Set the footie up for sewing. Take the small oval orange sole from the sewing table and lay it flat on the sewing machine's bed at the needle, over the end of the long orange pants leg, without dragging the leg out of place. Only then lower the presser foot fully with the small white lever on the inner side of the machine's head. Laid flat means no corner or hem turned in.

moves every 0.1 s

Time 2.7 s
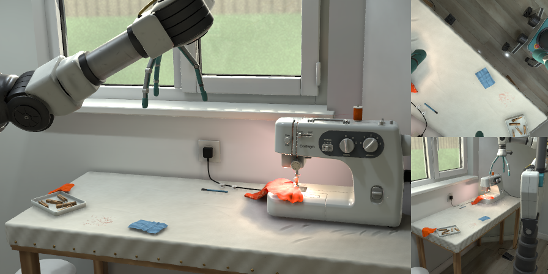C515 R473571627500600500400500509175t500404700i583548700m417548700e485513540

R498499499
B503504500
B510514500
B519527500
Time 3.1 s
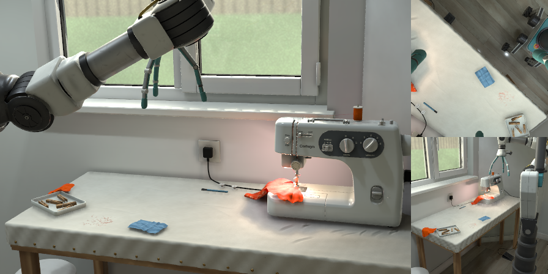C515 R472571629499600500400499509175t500404700i583548700m417548700e484513542

B527539500
B532547500
B534548500
B531544501
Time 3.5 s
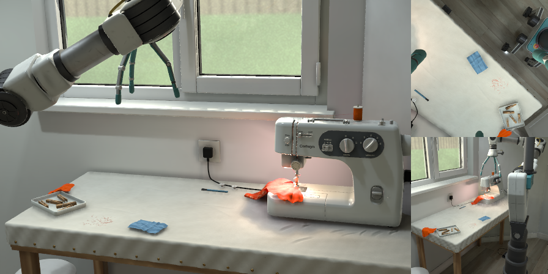C515 R451570644500600500400500509175t500404700i583548700m417548700e467512556

B525534501
B515520500
B506506500
hold
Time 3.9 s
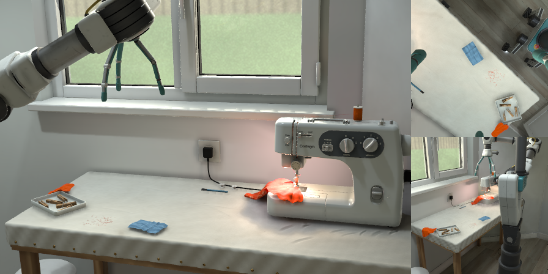C515 R444570651500600500400500509175t500404700i583548700m417548700e458514563

R507501497
hold
hold
hold
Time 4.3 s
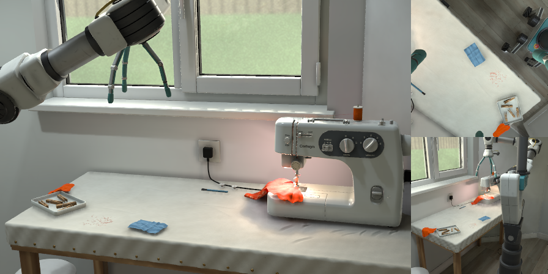C515 R447571650499600500400499509175t500404700i583548700m417548700e459514563

hold
hold
hold
hold
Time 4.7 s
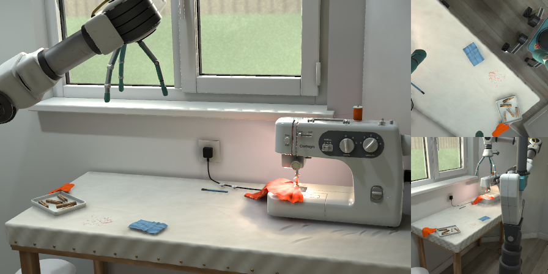C515 R445571650500600500400500509175t500404700i583548700m417548700e458513563

R498509500501495500500t500501500i499500500m501500500 B500500500
R497520501503490501500t500507500i494497500m506497500
R495533502505483501500t500512500i490494500m510494500
R494541503506479501500t500511500i490494500m510494500
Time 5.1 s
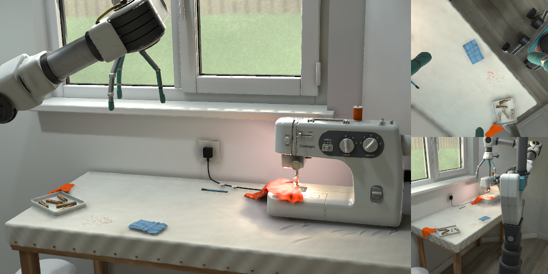C515 R445578651499600503400499497159t500414700i574543700m426543700e460518562

R493545504507477501500t500511500i491494500m509494500
R492547505507476501500t500511500i491494500m509494500
R491547506507476501500t500511500i491495500m509495500
R490546507506476500500t500511500i490495500m510495500
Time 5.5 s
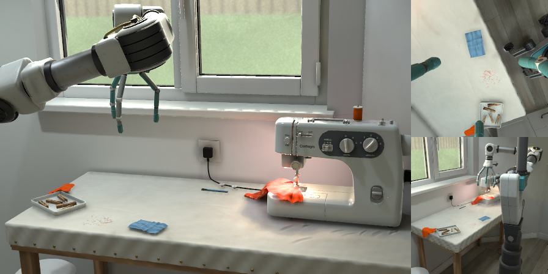C515 R443593653496599510404499470131t500429700i563536700m437536700e464528560

R487544510506477499500t500511500i490495500m510495500
R484542514505478497500t500511500i490495500m510495500
R478538519504479494500t500511500i490494500m510494500
R472535524504480491500t500511500i490494500m510494500
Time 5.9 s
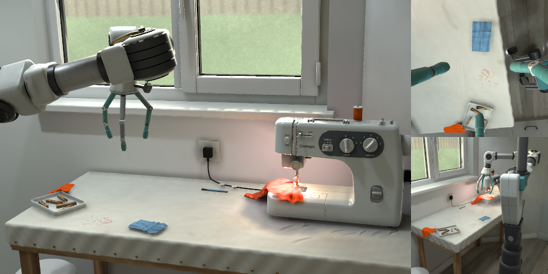C515 R438607658497599514415504448101t500444700i549529700m451529700e466534562

R464531531503481489500t500511500i490494500m510494500
R459529536503482487500t500512500i490494500m510494500
R455526539502484485500t500510500i490494500m510494500e508597585
R454523542503485484500t500510498i487492498m513492498
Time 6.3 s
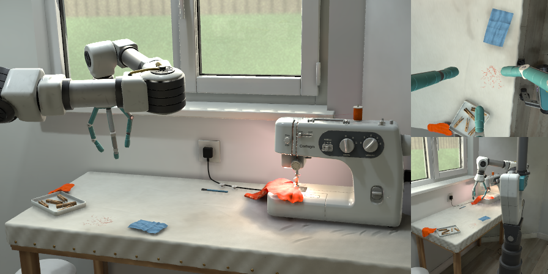C515 R426618670507598517429517432071t500458700i536521700m464521700e471557583

R451520544503486482500t500502500i498499500m502499500
R448519545503485481500i501501500m499501500e472552594
R445520546502485481500t500498501i503502501m497502501e467529590
R445520546502485480500e466506584
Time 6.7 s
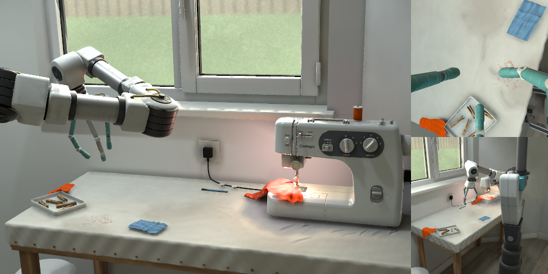C515 R411624685524595522446532422069t500459700i535520700m465520700e463579615

R446521546502484480500e462495579
R447522545503484480500e459487574
R448523545503484481500e455481569
R448524545503484481500e451475566
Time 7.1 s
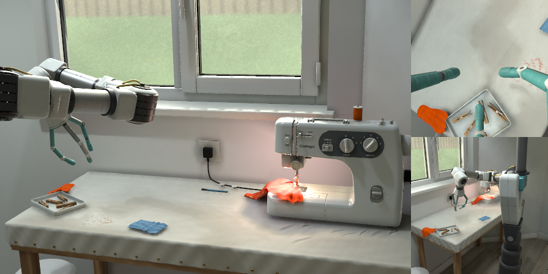C515 R395631701540587530469543415069t500459700i535520700m465520700e449576641

R449524545502484481500e445470563
R449524544502484481500e438467560
R450524544502484481500e433465555
R450525543502484482500e425465550
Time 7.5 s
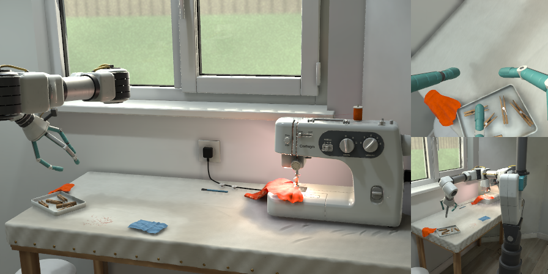C515 R379639716551576539494549413069t500459700i535520700m465520700e428566662

R452526543502484482500e424473542
R453526542502484483500e427488533
R456528540502484483500e431504525
R457531538502483484500
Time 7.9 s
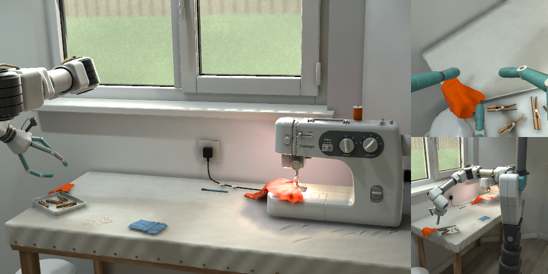C515 R364647731558564550519549415069t500459700i535520700m465520700e403560675

R459534535501482485500
R462536532500482486500
R467534527500483488500
R472531522500485490500
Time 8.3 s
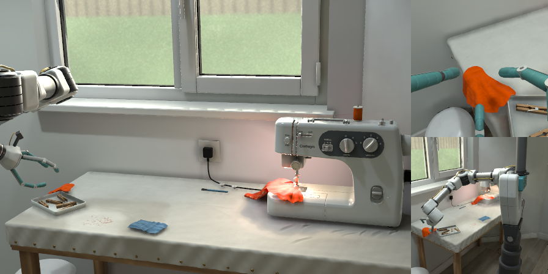C515 R353658742557555561542544421069t500459700i535520700m465520700e385568678

R481521515500490494500
hold
hold
R499500499500499500500
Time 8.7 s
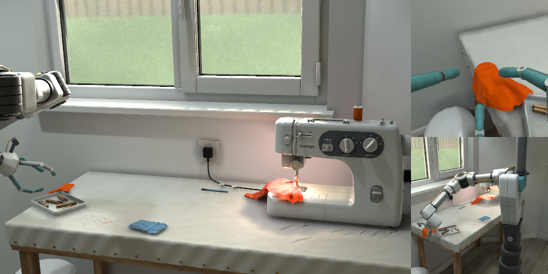C515 R349662745555553565549543424069t500459700i535520700m465520700e379571678

R499499499
hold
R499502499
R498511500
R499521499
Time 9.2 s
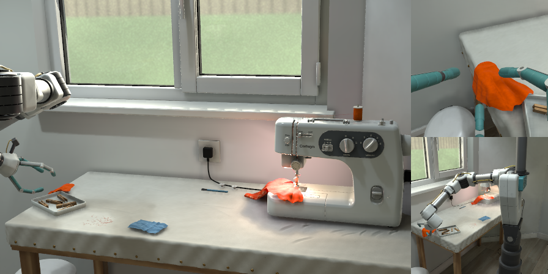C515 R349664745554553565549543424069t500459700i535520700m465520700e379572678

R501528499
R506527498
R512523498
R515515500
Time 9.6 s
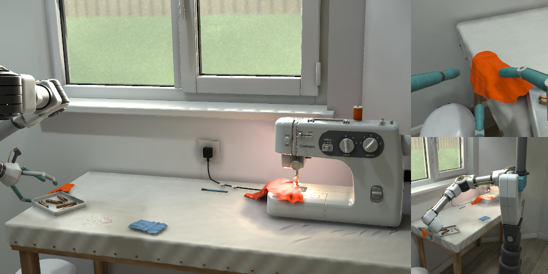C515 R350672745554553565549542424069t500459700i535520700m465520700e378578677

R516507504
R514501509
R512498514
R510500519
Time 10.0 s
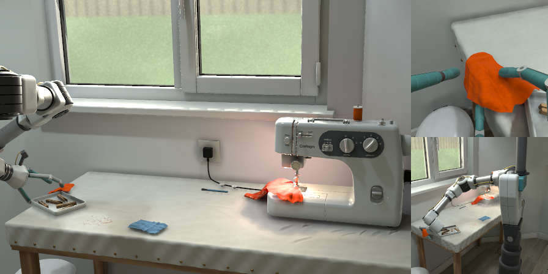C515 R355674748554553565549543424069t500459700i535520700m465520700e381578677

R508503521
R505505520t500505500i496498500m504497500
R499506516i495497500
R494504511500501500500t500505500m505497500
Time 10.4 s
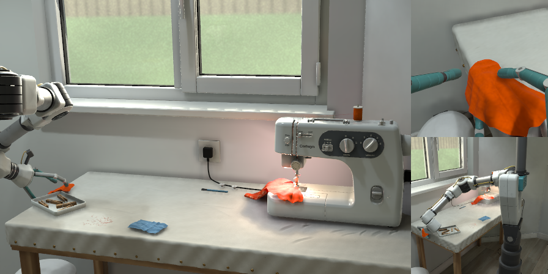C515 R358676754554553565549542424061t500463700i532519700m468518700e380580676

R489501506500502500500t500505500i495497500m505497500
R487498503500503500500t500505500i495497500m505497500
R487496502500503500500t500506500i495497500m505497500
R488495501500503500500t500506500i495497500m505497500
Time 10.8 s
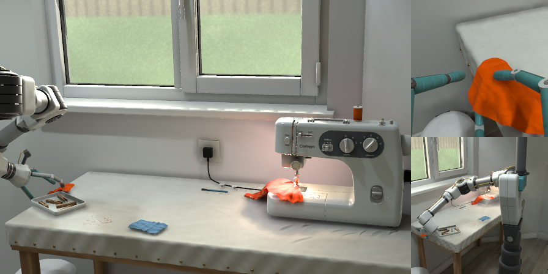C515 R354677756556553563547542423048t500469700i526515700m474515700e375582676

R488493501500503500500t500506500i495497500m505497500
R489493500t500506500i495497500m505497500
R490492500500503500500t500506500i495497500m505497500
R492493500t500506500i495497500m505497500
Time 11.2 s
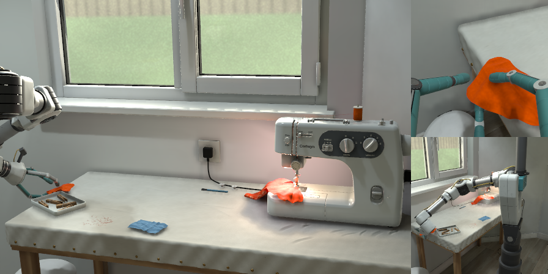C515 R351675756558554561545542421033t500478700i520512700m480511700e372582676

R493493500501503500500t500506500i495497500m505497500
R495494499501503499500t500506500i495497500m505497500
R495495498t500506500i495497500m505497500
R496496498500503500500t500506500i495497500m505497500
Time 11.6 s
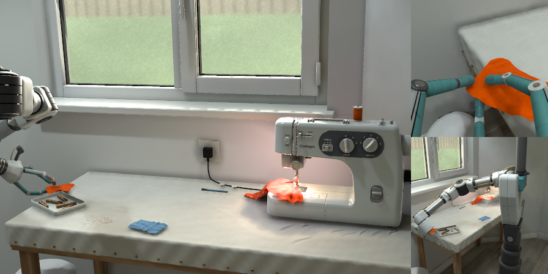C515 R350673756560553560542543420017t500486700i513508700m487507700e369582676

R496498498500503500500t500506500i495497500m505497500
R497499498500503500500t500506500i495497500m505497500
R497501498500503500500t500506500i495497500m505497500
R497502498500503500500t500506500i495497500m505497500
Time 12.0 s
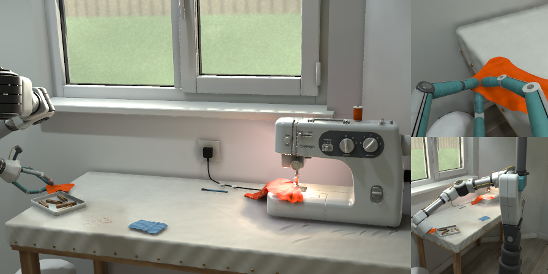C515 R349673756562553558540542419003t500494700i507504700m493504700e367583676

R497502498t500506500i495497500m505497500
R497502498500503500500t500507499i494497499m506496499
R497502498i493496499m507495499
R498502498500503500500i495497498m506496498
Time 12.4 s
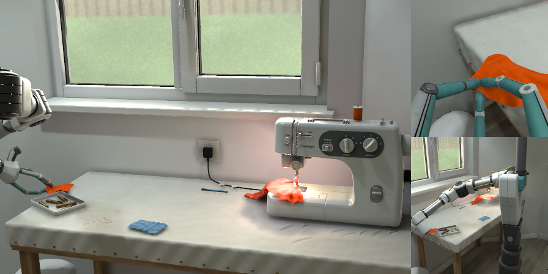C515 R348674755564553556537542417001t500495701i506504701m493505702e364584675

R498502498t500512495i488492494m513492494
R497502498t500517493i481489491m520488491
Rt500520492i478487489m523486489
R498501498t500519492
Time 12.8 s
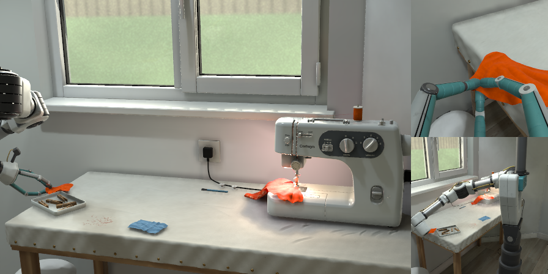C515 R348675755565553555535542417000t500496701i505503701m493505701e363585674

hold
hold
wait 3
R499498499
R499497498
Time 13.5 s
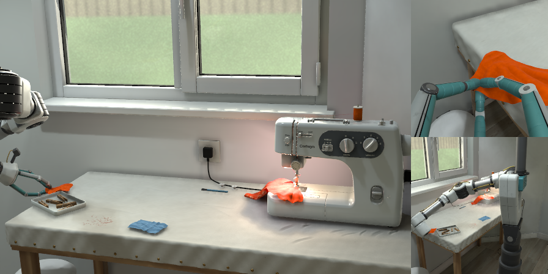C515 R347676755565553555535542417000t500496701i505503701m494505701e363585674

hold
hold
hold
R501493499501500500500
R503486498502501501500
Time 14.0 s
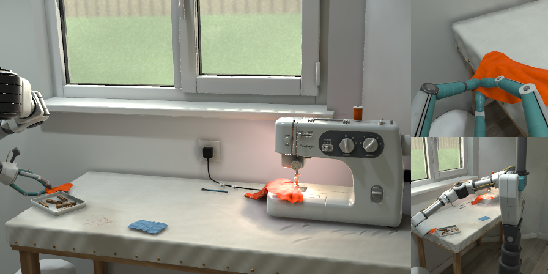C515 R347675754565553555535542417000t500496701i505503701m494505701e363585675

R507477495504503503500
R510469493507505505500
R515462490510508508500
R517457488513511511500
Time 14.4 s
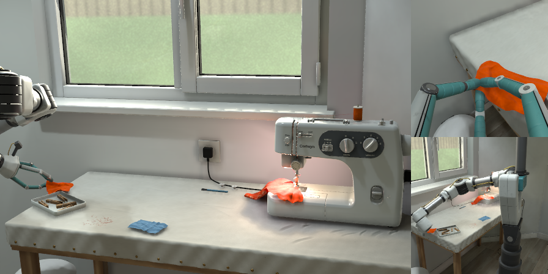C515 R351667753564553555530550418000t500496701i505503701m494505701e370579677

R520453486514513513500e533462506
R522450485515514513500e533459504
R525446484515514513500e536458502
R527445482514514514500e544461498
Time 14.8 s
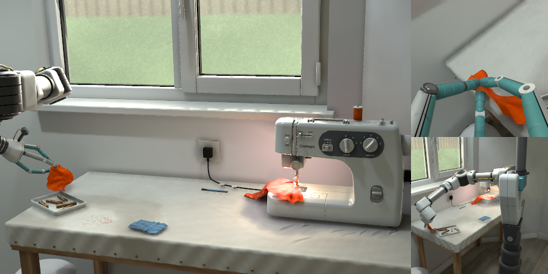C515 R358651749564554555510565425000t500496701i505503701m494505701e382566678

R530443481514514514500e544454495
R531442481513514514500e543454492
R528446482512513513500
R523455484510511511500
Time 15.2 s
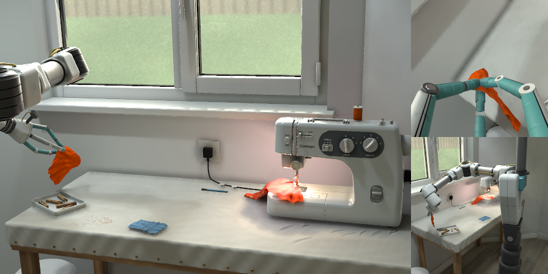C515 R368633743563556554488576436000t500496701i505503701m494505701e397552676

R515471489506507507500
R507484494
R502494498501502501500
hold
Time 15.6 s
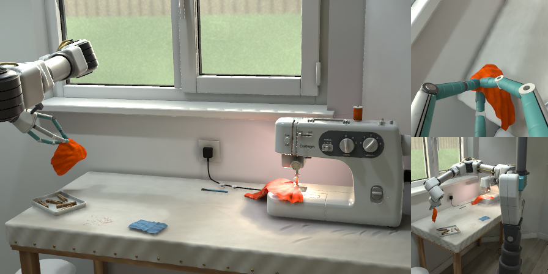C515 R372626740562557553479578441000t500496701i505503701m494505701e403548674

hold
hold
hold
hold
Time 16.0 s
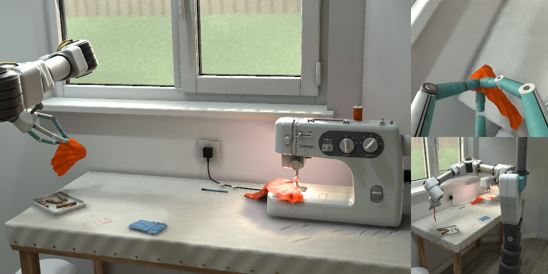C515 R372626740563557553478578441000t500496701i505503701m494505701e403548674

hold
hold
hold
hold
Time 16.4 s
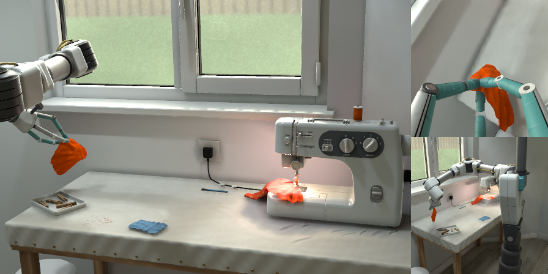C515 R372626740563557553478578441000t500496701i505503701m494505701e403548674

hold
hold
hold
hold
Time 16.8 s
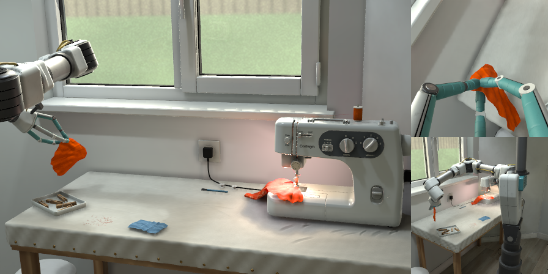C515 R372626740563557553478578441000t500496701i505503701m494505701e403548674

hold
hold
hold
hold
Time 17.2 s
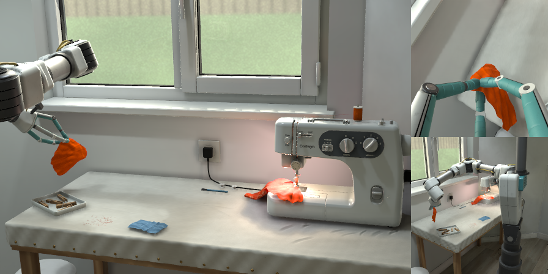C515 R372626740563557553478578441000t500496701i505503701m494505701e403548674

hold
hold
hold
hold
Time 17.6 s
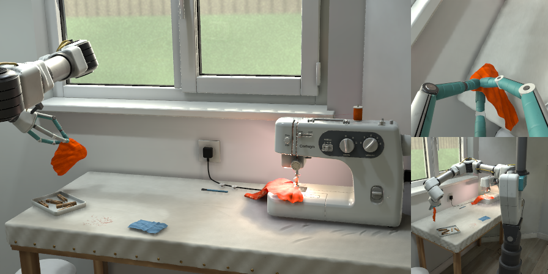C515 R372626740563557553478578441000t500496701i505503701m494505701e403548674

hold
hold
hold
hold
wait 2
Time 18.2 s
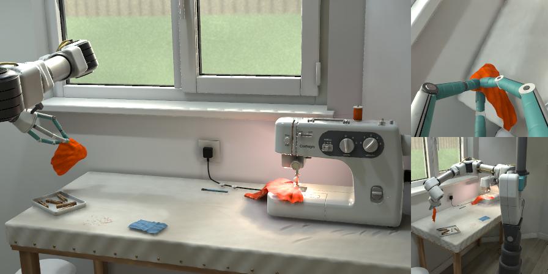C515 R372626740563557553478578441000t500496701i505503701m494505701e403548674

B499497499
B497491495
B493481489
B489471483
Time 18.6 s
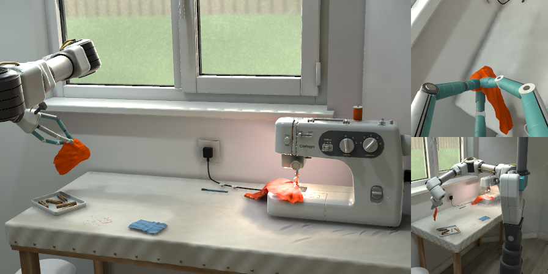C515 R378626737564557551478578442000t500496701i505503701m494505701e407548672

B486461478
B483453473
B480446469
B477441466
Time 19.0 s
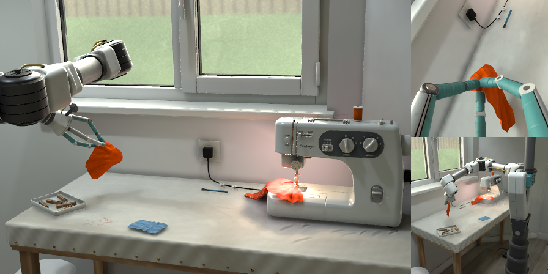C515 R411626723568557546473578444000t500496701i505503701m494505701e433548656

R500498498 B476438463
B475435461
B474433460
B473433460
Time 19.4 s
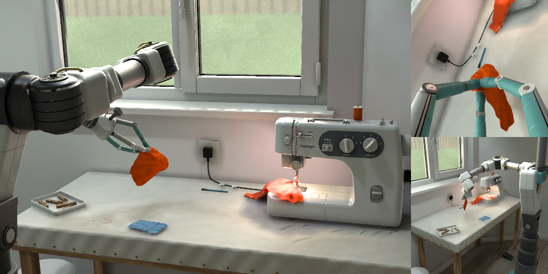C515 R452626699573557538467578447000t500496701i505503701m494505701e465548632

B474435461
B476437463
B478441466
B480447469
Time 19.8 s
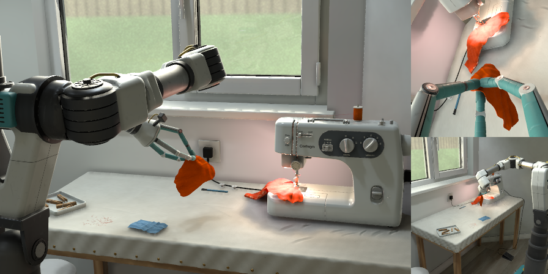C515 R489626673576557531461578451000t500496701i505503701m494505701e494548604

B482454473
B486462477
B489471483
B493481488
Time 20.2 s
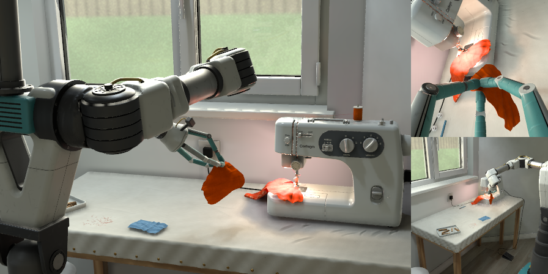C515 R508626655578557526458578453000t500496701i505503701m494505701e510548585

B496490494
hold
hold
hold
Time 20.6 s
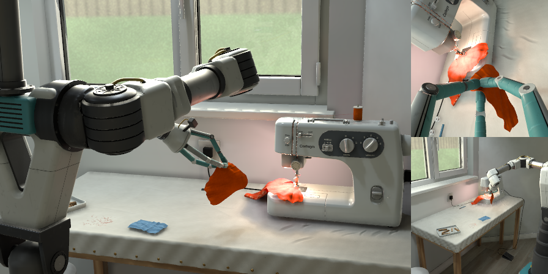C515 R509626654578557526458578453000t500496701i505503701m494505701e512548582

hold
hold
hold
hold
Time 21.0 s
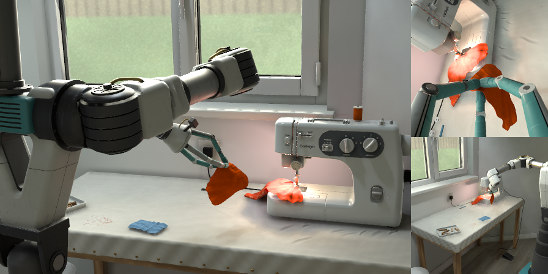C515 R509626654578557526458578454000t500496701i505503701m494505701e514548581

hold
hold
hold
R502500507504497501500
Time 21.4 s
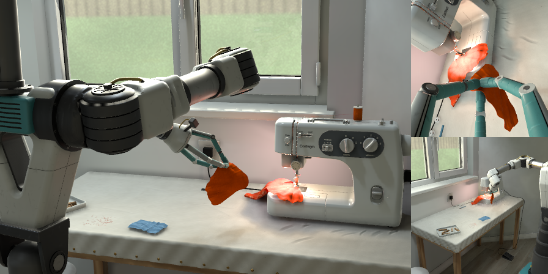C515 R510626654578557526458578454000t500496701i505503701m494505701e514548581

R506501515508494502500
R511503524512490504500
R515503530515487505500
R516504534516485506500
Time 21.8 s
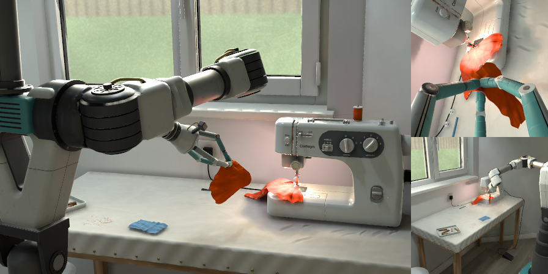C515 R513627663572556541459582460000t500496701i505503701m494505701e518548578

R517504536517484508500
R518504536517484509500
R518504536516484510500e526510471
R518504535515484511500e524511472
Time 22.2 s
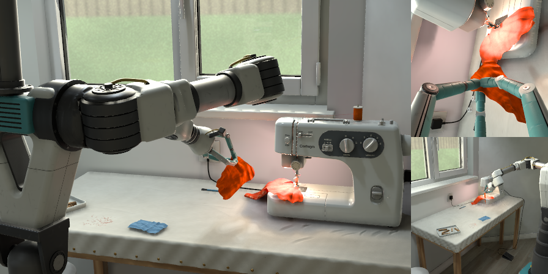C515 R518629676557553562457584468000t500496701i505503701m494505701e526551569

R518504535514485512500e521512474
R518506532513486513500e520516474
R520507529512489514500e516517478
R520510519511493516500e515518478
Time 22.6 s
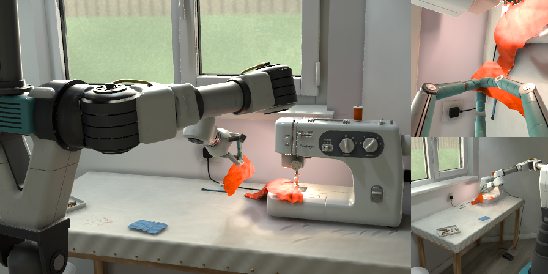C515 R523631688540551577449582473000t500496701i505503701m494505701e533555562

R521513510510499517500
R522517499508504518500
R522519493506508519500
R522520489505510520500
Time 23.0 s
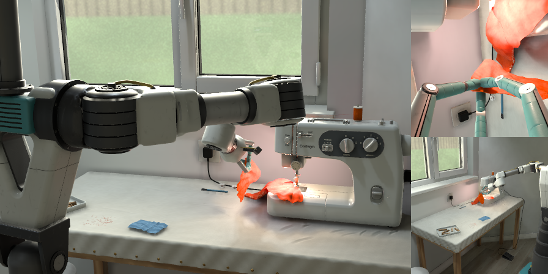C515 R530637689533551579432571482000t500496700i505503701m494506701e536562556

R523521486505511520500
R523520485504512520500e508515482
R524518485503512520500e507511484
R523515485502512520500e506507486
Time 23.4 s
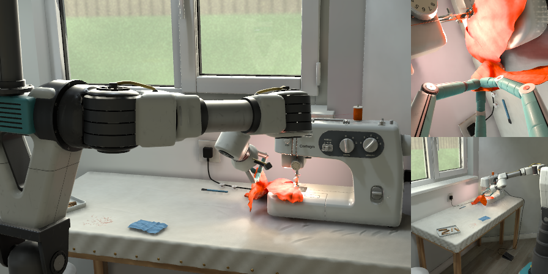C515 R538644684531555577416554495000t500497700i505503701m494506701e539567550

R523513484502512521500e507506484
R524512483501511520500
R525510483500510519500
R527508483499507516500
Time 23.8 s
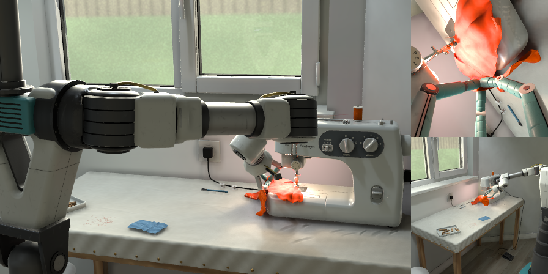C515 R546649679527561574406534506000t500497700i505503701m495506701e542568545

R529506483499504514500
R531504483498500511500e506495485
R533501484499497508500e506496485
R534499486499495505500
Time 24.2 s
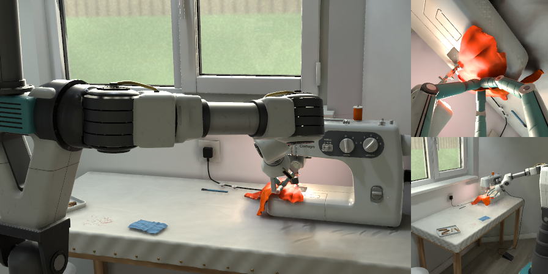C515 R556651673520566572403523506000t500497700i505503701m495506701e544567539

R534499486499494503500
R534499487499494501500
R532499488500494499500
R530500490500495499500
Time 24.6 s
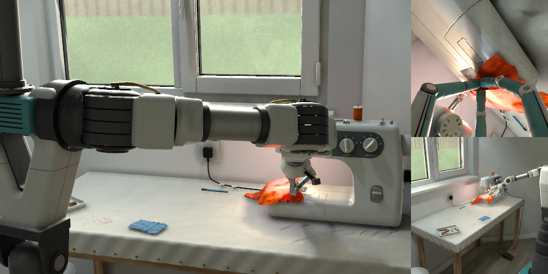C515 R567652670514567573402521499000t500497700i505503701m495506701e545570534

R528501492
R525502494499499501500
R523502496500501502500
R518501498500502503500
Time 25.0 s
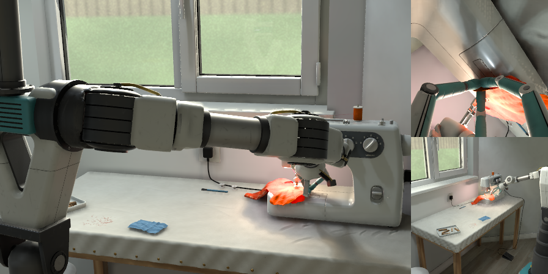C515 R576653668512568572402520498000t500497700i505503701m495506701e545576532

R513501500501503503500
R507499501
R502499500
R500498500500501500500
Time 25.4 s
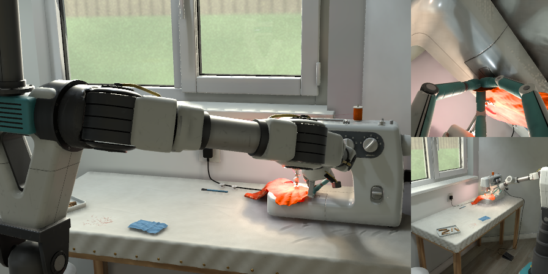C515 R579653668512568573402518500000t500497700i505503701m495506701e544579533

hold
hold
hold
R498497499t500515493i481489490m519486490
R499496498t500505496i491495494m509492494
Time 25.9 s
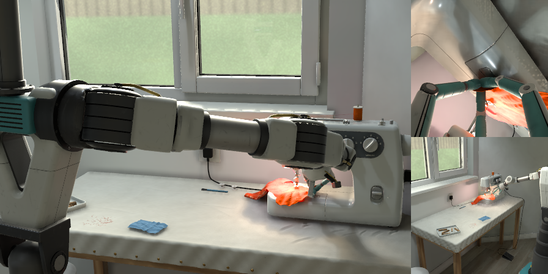C515 R580653668513568572402517501000t500496700i506503701m495506701e544578533

R500495498t500493499i503502498m497499498
R501494498t500490500i507505500m493502499
R502493497t500490501i508506501m492503500
R503493496501500500500t500495500i505503500m495502500
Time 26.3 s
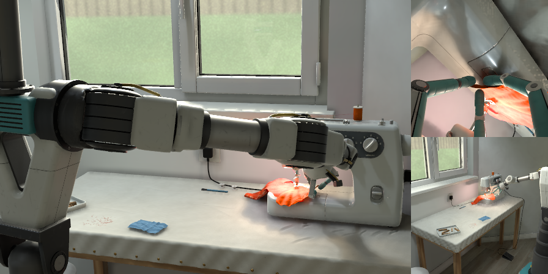C515 R581652668513568572402518501017t500485700i513507700m488507700e544578533

R504494493503500499500i501501500
R504494490505500499500
R504493486509501499500
R502492482512502499500
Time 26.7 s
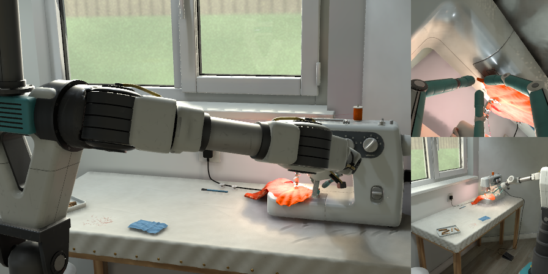C515 R582650665513563576402518502017t500485699i513507700m487507699e545579528

R497491478516504499500
R493488476518506500500
R489485476520507501500
R487482478521507502500
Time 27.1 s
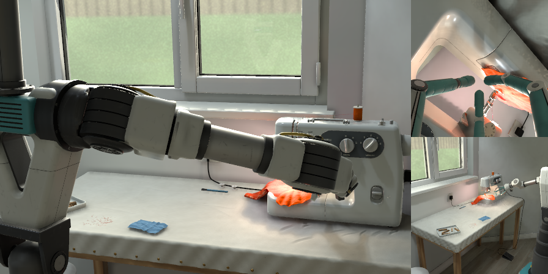C515 R581646658518547586402516512017t500485699i513507700m487507699e546585514

R485481480521507502500
R485480483520507502500
R485479485520507502500
R486480489521506503500
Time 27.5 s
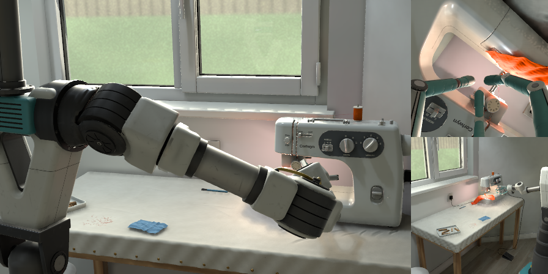C515 R577639654523528593403510521017t500485699i513507700m487507699e540600502

R488481490523506502500
R491483492524506502500
R494487492523506501500
R495491494521506501500
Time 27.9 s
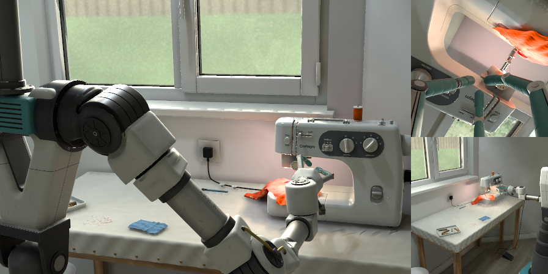C515 R574632652527505596404501527017t500485699i513507700m487507699e517630502

R495494497517505501500
R495496499511503500500
hold
hold
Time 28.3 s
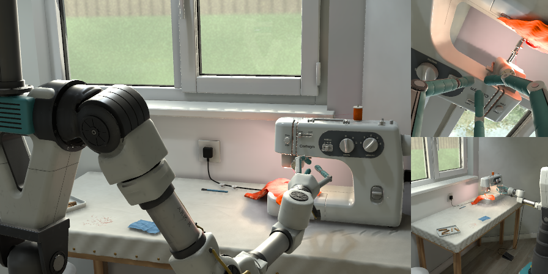C515 R573631652531494595405497530017t500485699i513507700m487507699e497643511

hold
hold
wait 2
Rt500503501m501500501
Rt500518502i493497502m507496502
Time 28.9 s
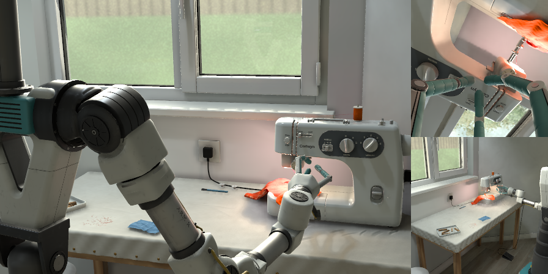C515 R573631652531493595405497531017t500486700i513507700m487507700e497644512

Rt500550497i494500510m504497510
Rt500575482i486499511m510493511
Rt500573470i487498507m510493508
Rt500537480i489497502
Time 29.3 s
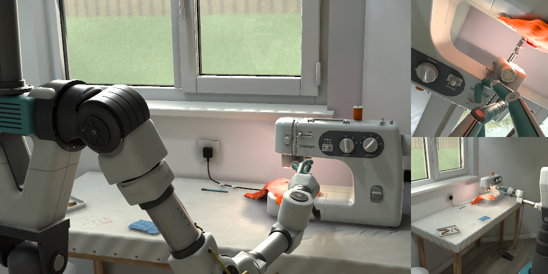C515 R573631652531494595405497530040t500564685i502508712m494502713e497644512

Rt500509494
Ri496497499m503500499
Rt500488508i497495493m502502493
Rt500461520i504496472m497505473
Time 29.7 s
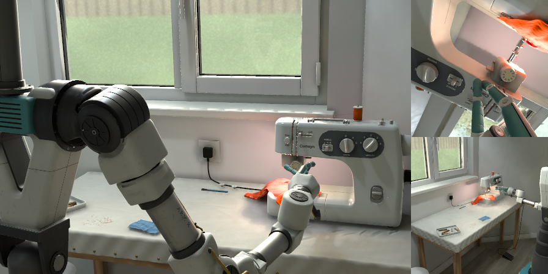C515 R573631652531494595405497530042t500570680i498508711m500496710e497644512

Rt500441520i510498448m493508450
Rt500448512i513501448m488512450
Ri512501468m487512471
Rt500476507m495508486
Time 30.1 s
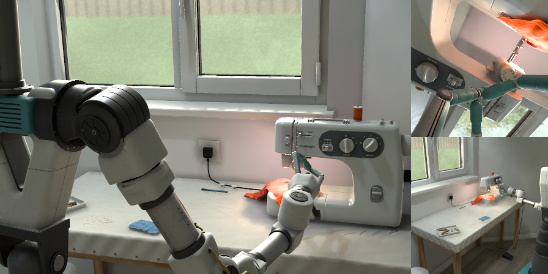C515 R573631652531494595405497530009t500510699i510506654m490504654e497644512

Rt500490501i505502494m495504495
Ri502501494m498502494
R500498504m499502495
R502498517501500501500
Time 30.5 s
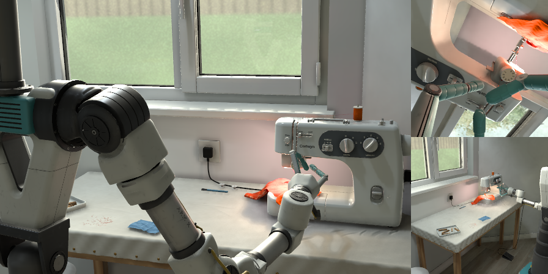C515 R573631652531494595405497531009t500501700i514508646m487508646e497644512

R504497532
R506495545
R506494549
R505492545
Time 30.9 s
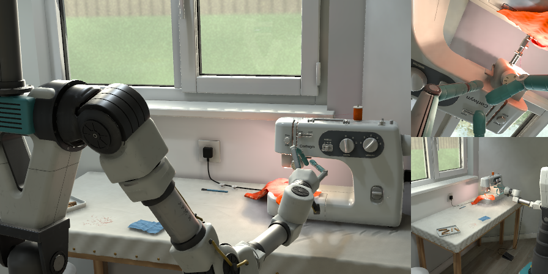C515 R575630664531493595405496530009t500500700i514508646m486508646e497642525

R503493538
R499495529
R497497520
R496501511
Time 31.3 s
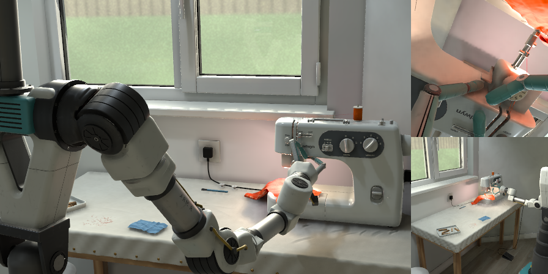C515 R576629675531493595405496530009t500500700i514508646m486508646e497638536

R497504505
R498508501
R499511500
R499516501
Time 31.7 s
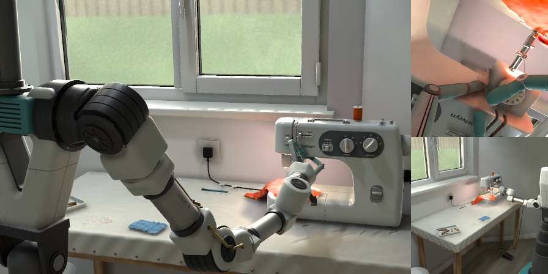C515 R576630676531492595405496530009t500500700i514508646m486508646e496638538

R499519501
R499520502t500499500
R499516502
hold
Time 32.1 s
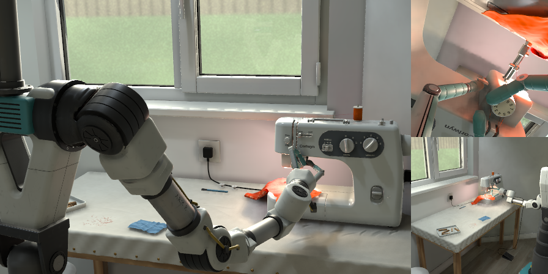C515 R576636677531493595405496530009t500500700i514508646m486508646e493638541

R501500498
R504496493
R507494484
R505492471
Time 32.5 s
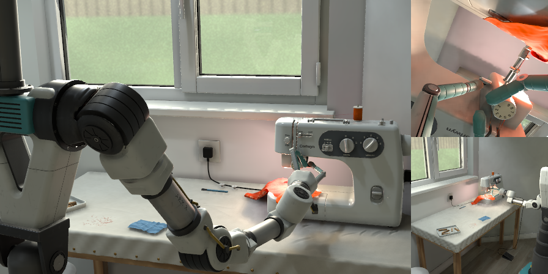C515 R577636675531493595405496531009t500500700i514508646m486508646e494639540

R501492458
R496492446
R492492440
R490492440
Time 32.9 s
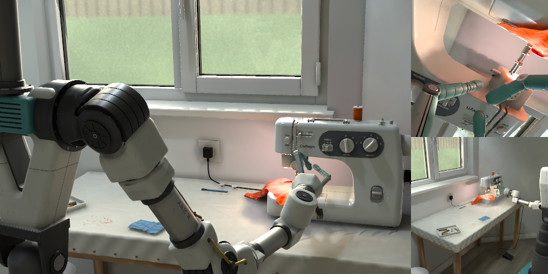C515 R578634660531494595405496531009t500500700i514508646m486508646e497642523

R491493450
R494495468
hold
hold
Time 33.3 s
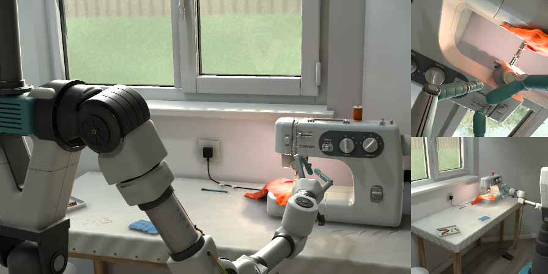C515 R576632647531493595405496531009t500500700i514508646m486508646e496644509

hold
R505498492
R513498483
R522499473
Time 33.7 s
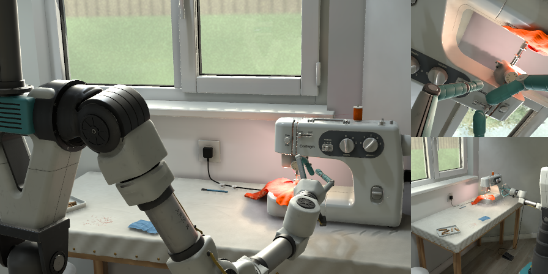C515 R577632645531493595405496531009t500500700i514508646m486508646e497644508

R528499466
R531499463500500499500
R532498462
R528498466
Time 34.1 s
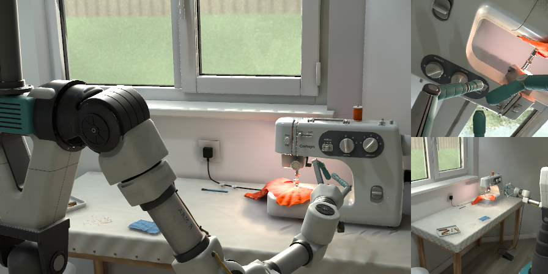C515 R587633634531493595405496530009t500500700i514508646m486508646e500642503

R524498471
R515498481
hold
hold
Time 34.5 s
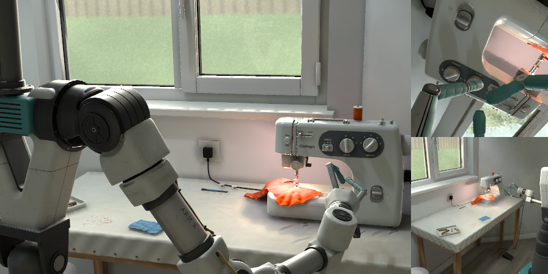C515 R594633627531493595405497530009t500500700i514508646m486508646e503640499

hold
hold
Rt500495501i502501505m499501505
Rt500472507i513507528m487507528
Rt500448508i539522548m462522548
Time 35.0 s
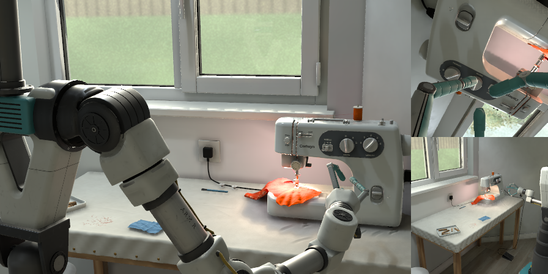C515 R594633627531493595405497530036t500480705i523513668m477513667e503640499

Rt500434502i555532543m445532543
Rt500438494i546527522m454527522
Rt500461492m477513505
Rt500481494i512507499m488507499
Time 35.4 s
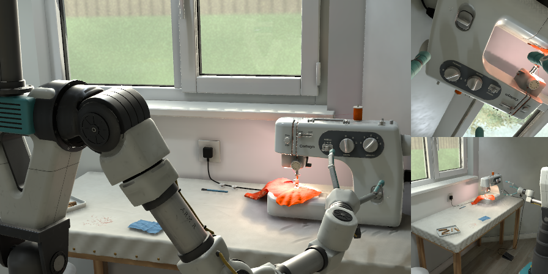C515 R594633627531493595405497530169t500407701i578545701m423545700e503640499

Rm493504499
hold
hold
hold
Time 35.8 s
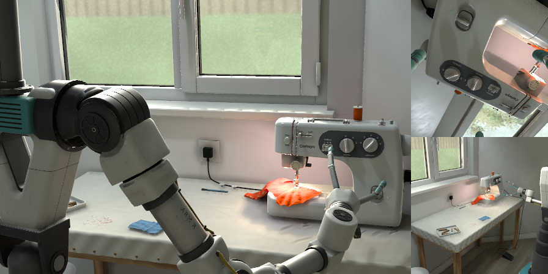C515 R594633627531493595405497530175t500404699i583548699m416548699e503640499

hold
hold
hold
hold
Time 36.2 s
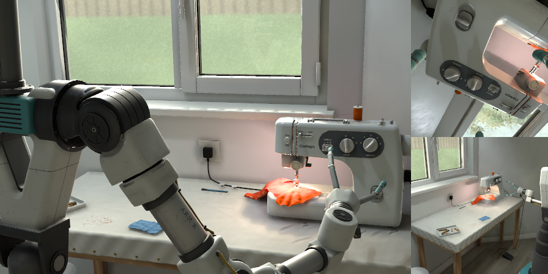C515 R594633627531493595405497530175t500404699i583548699m416548699e503640499

done
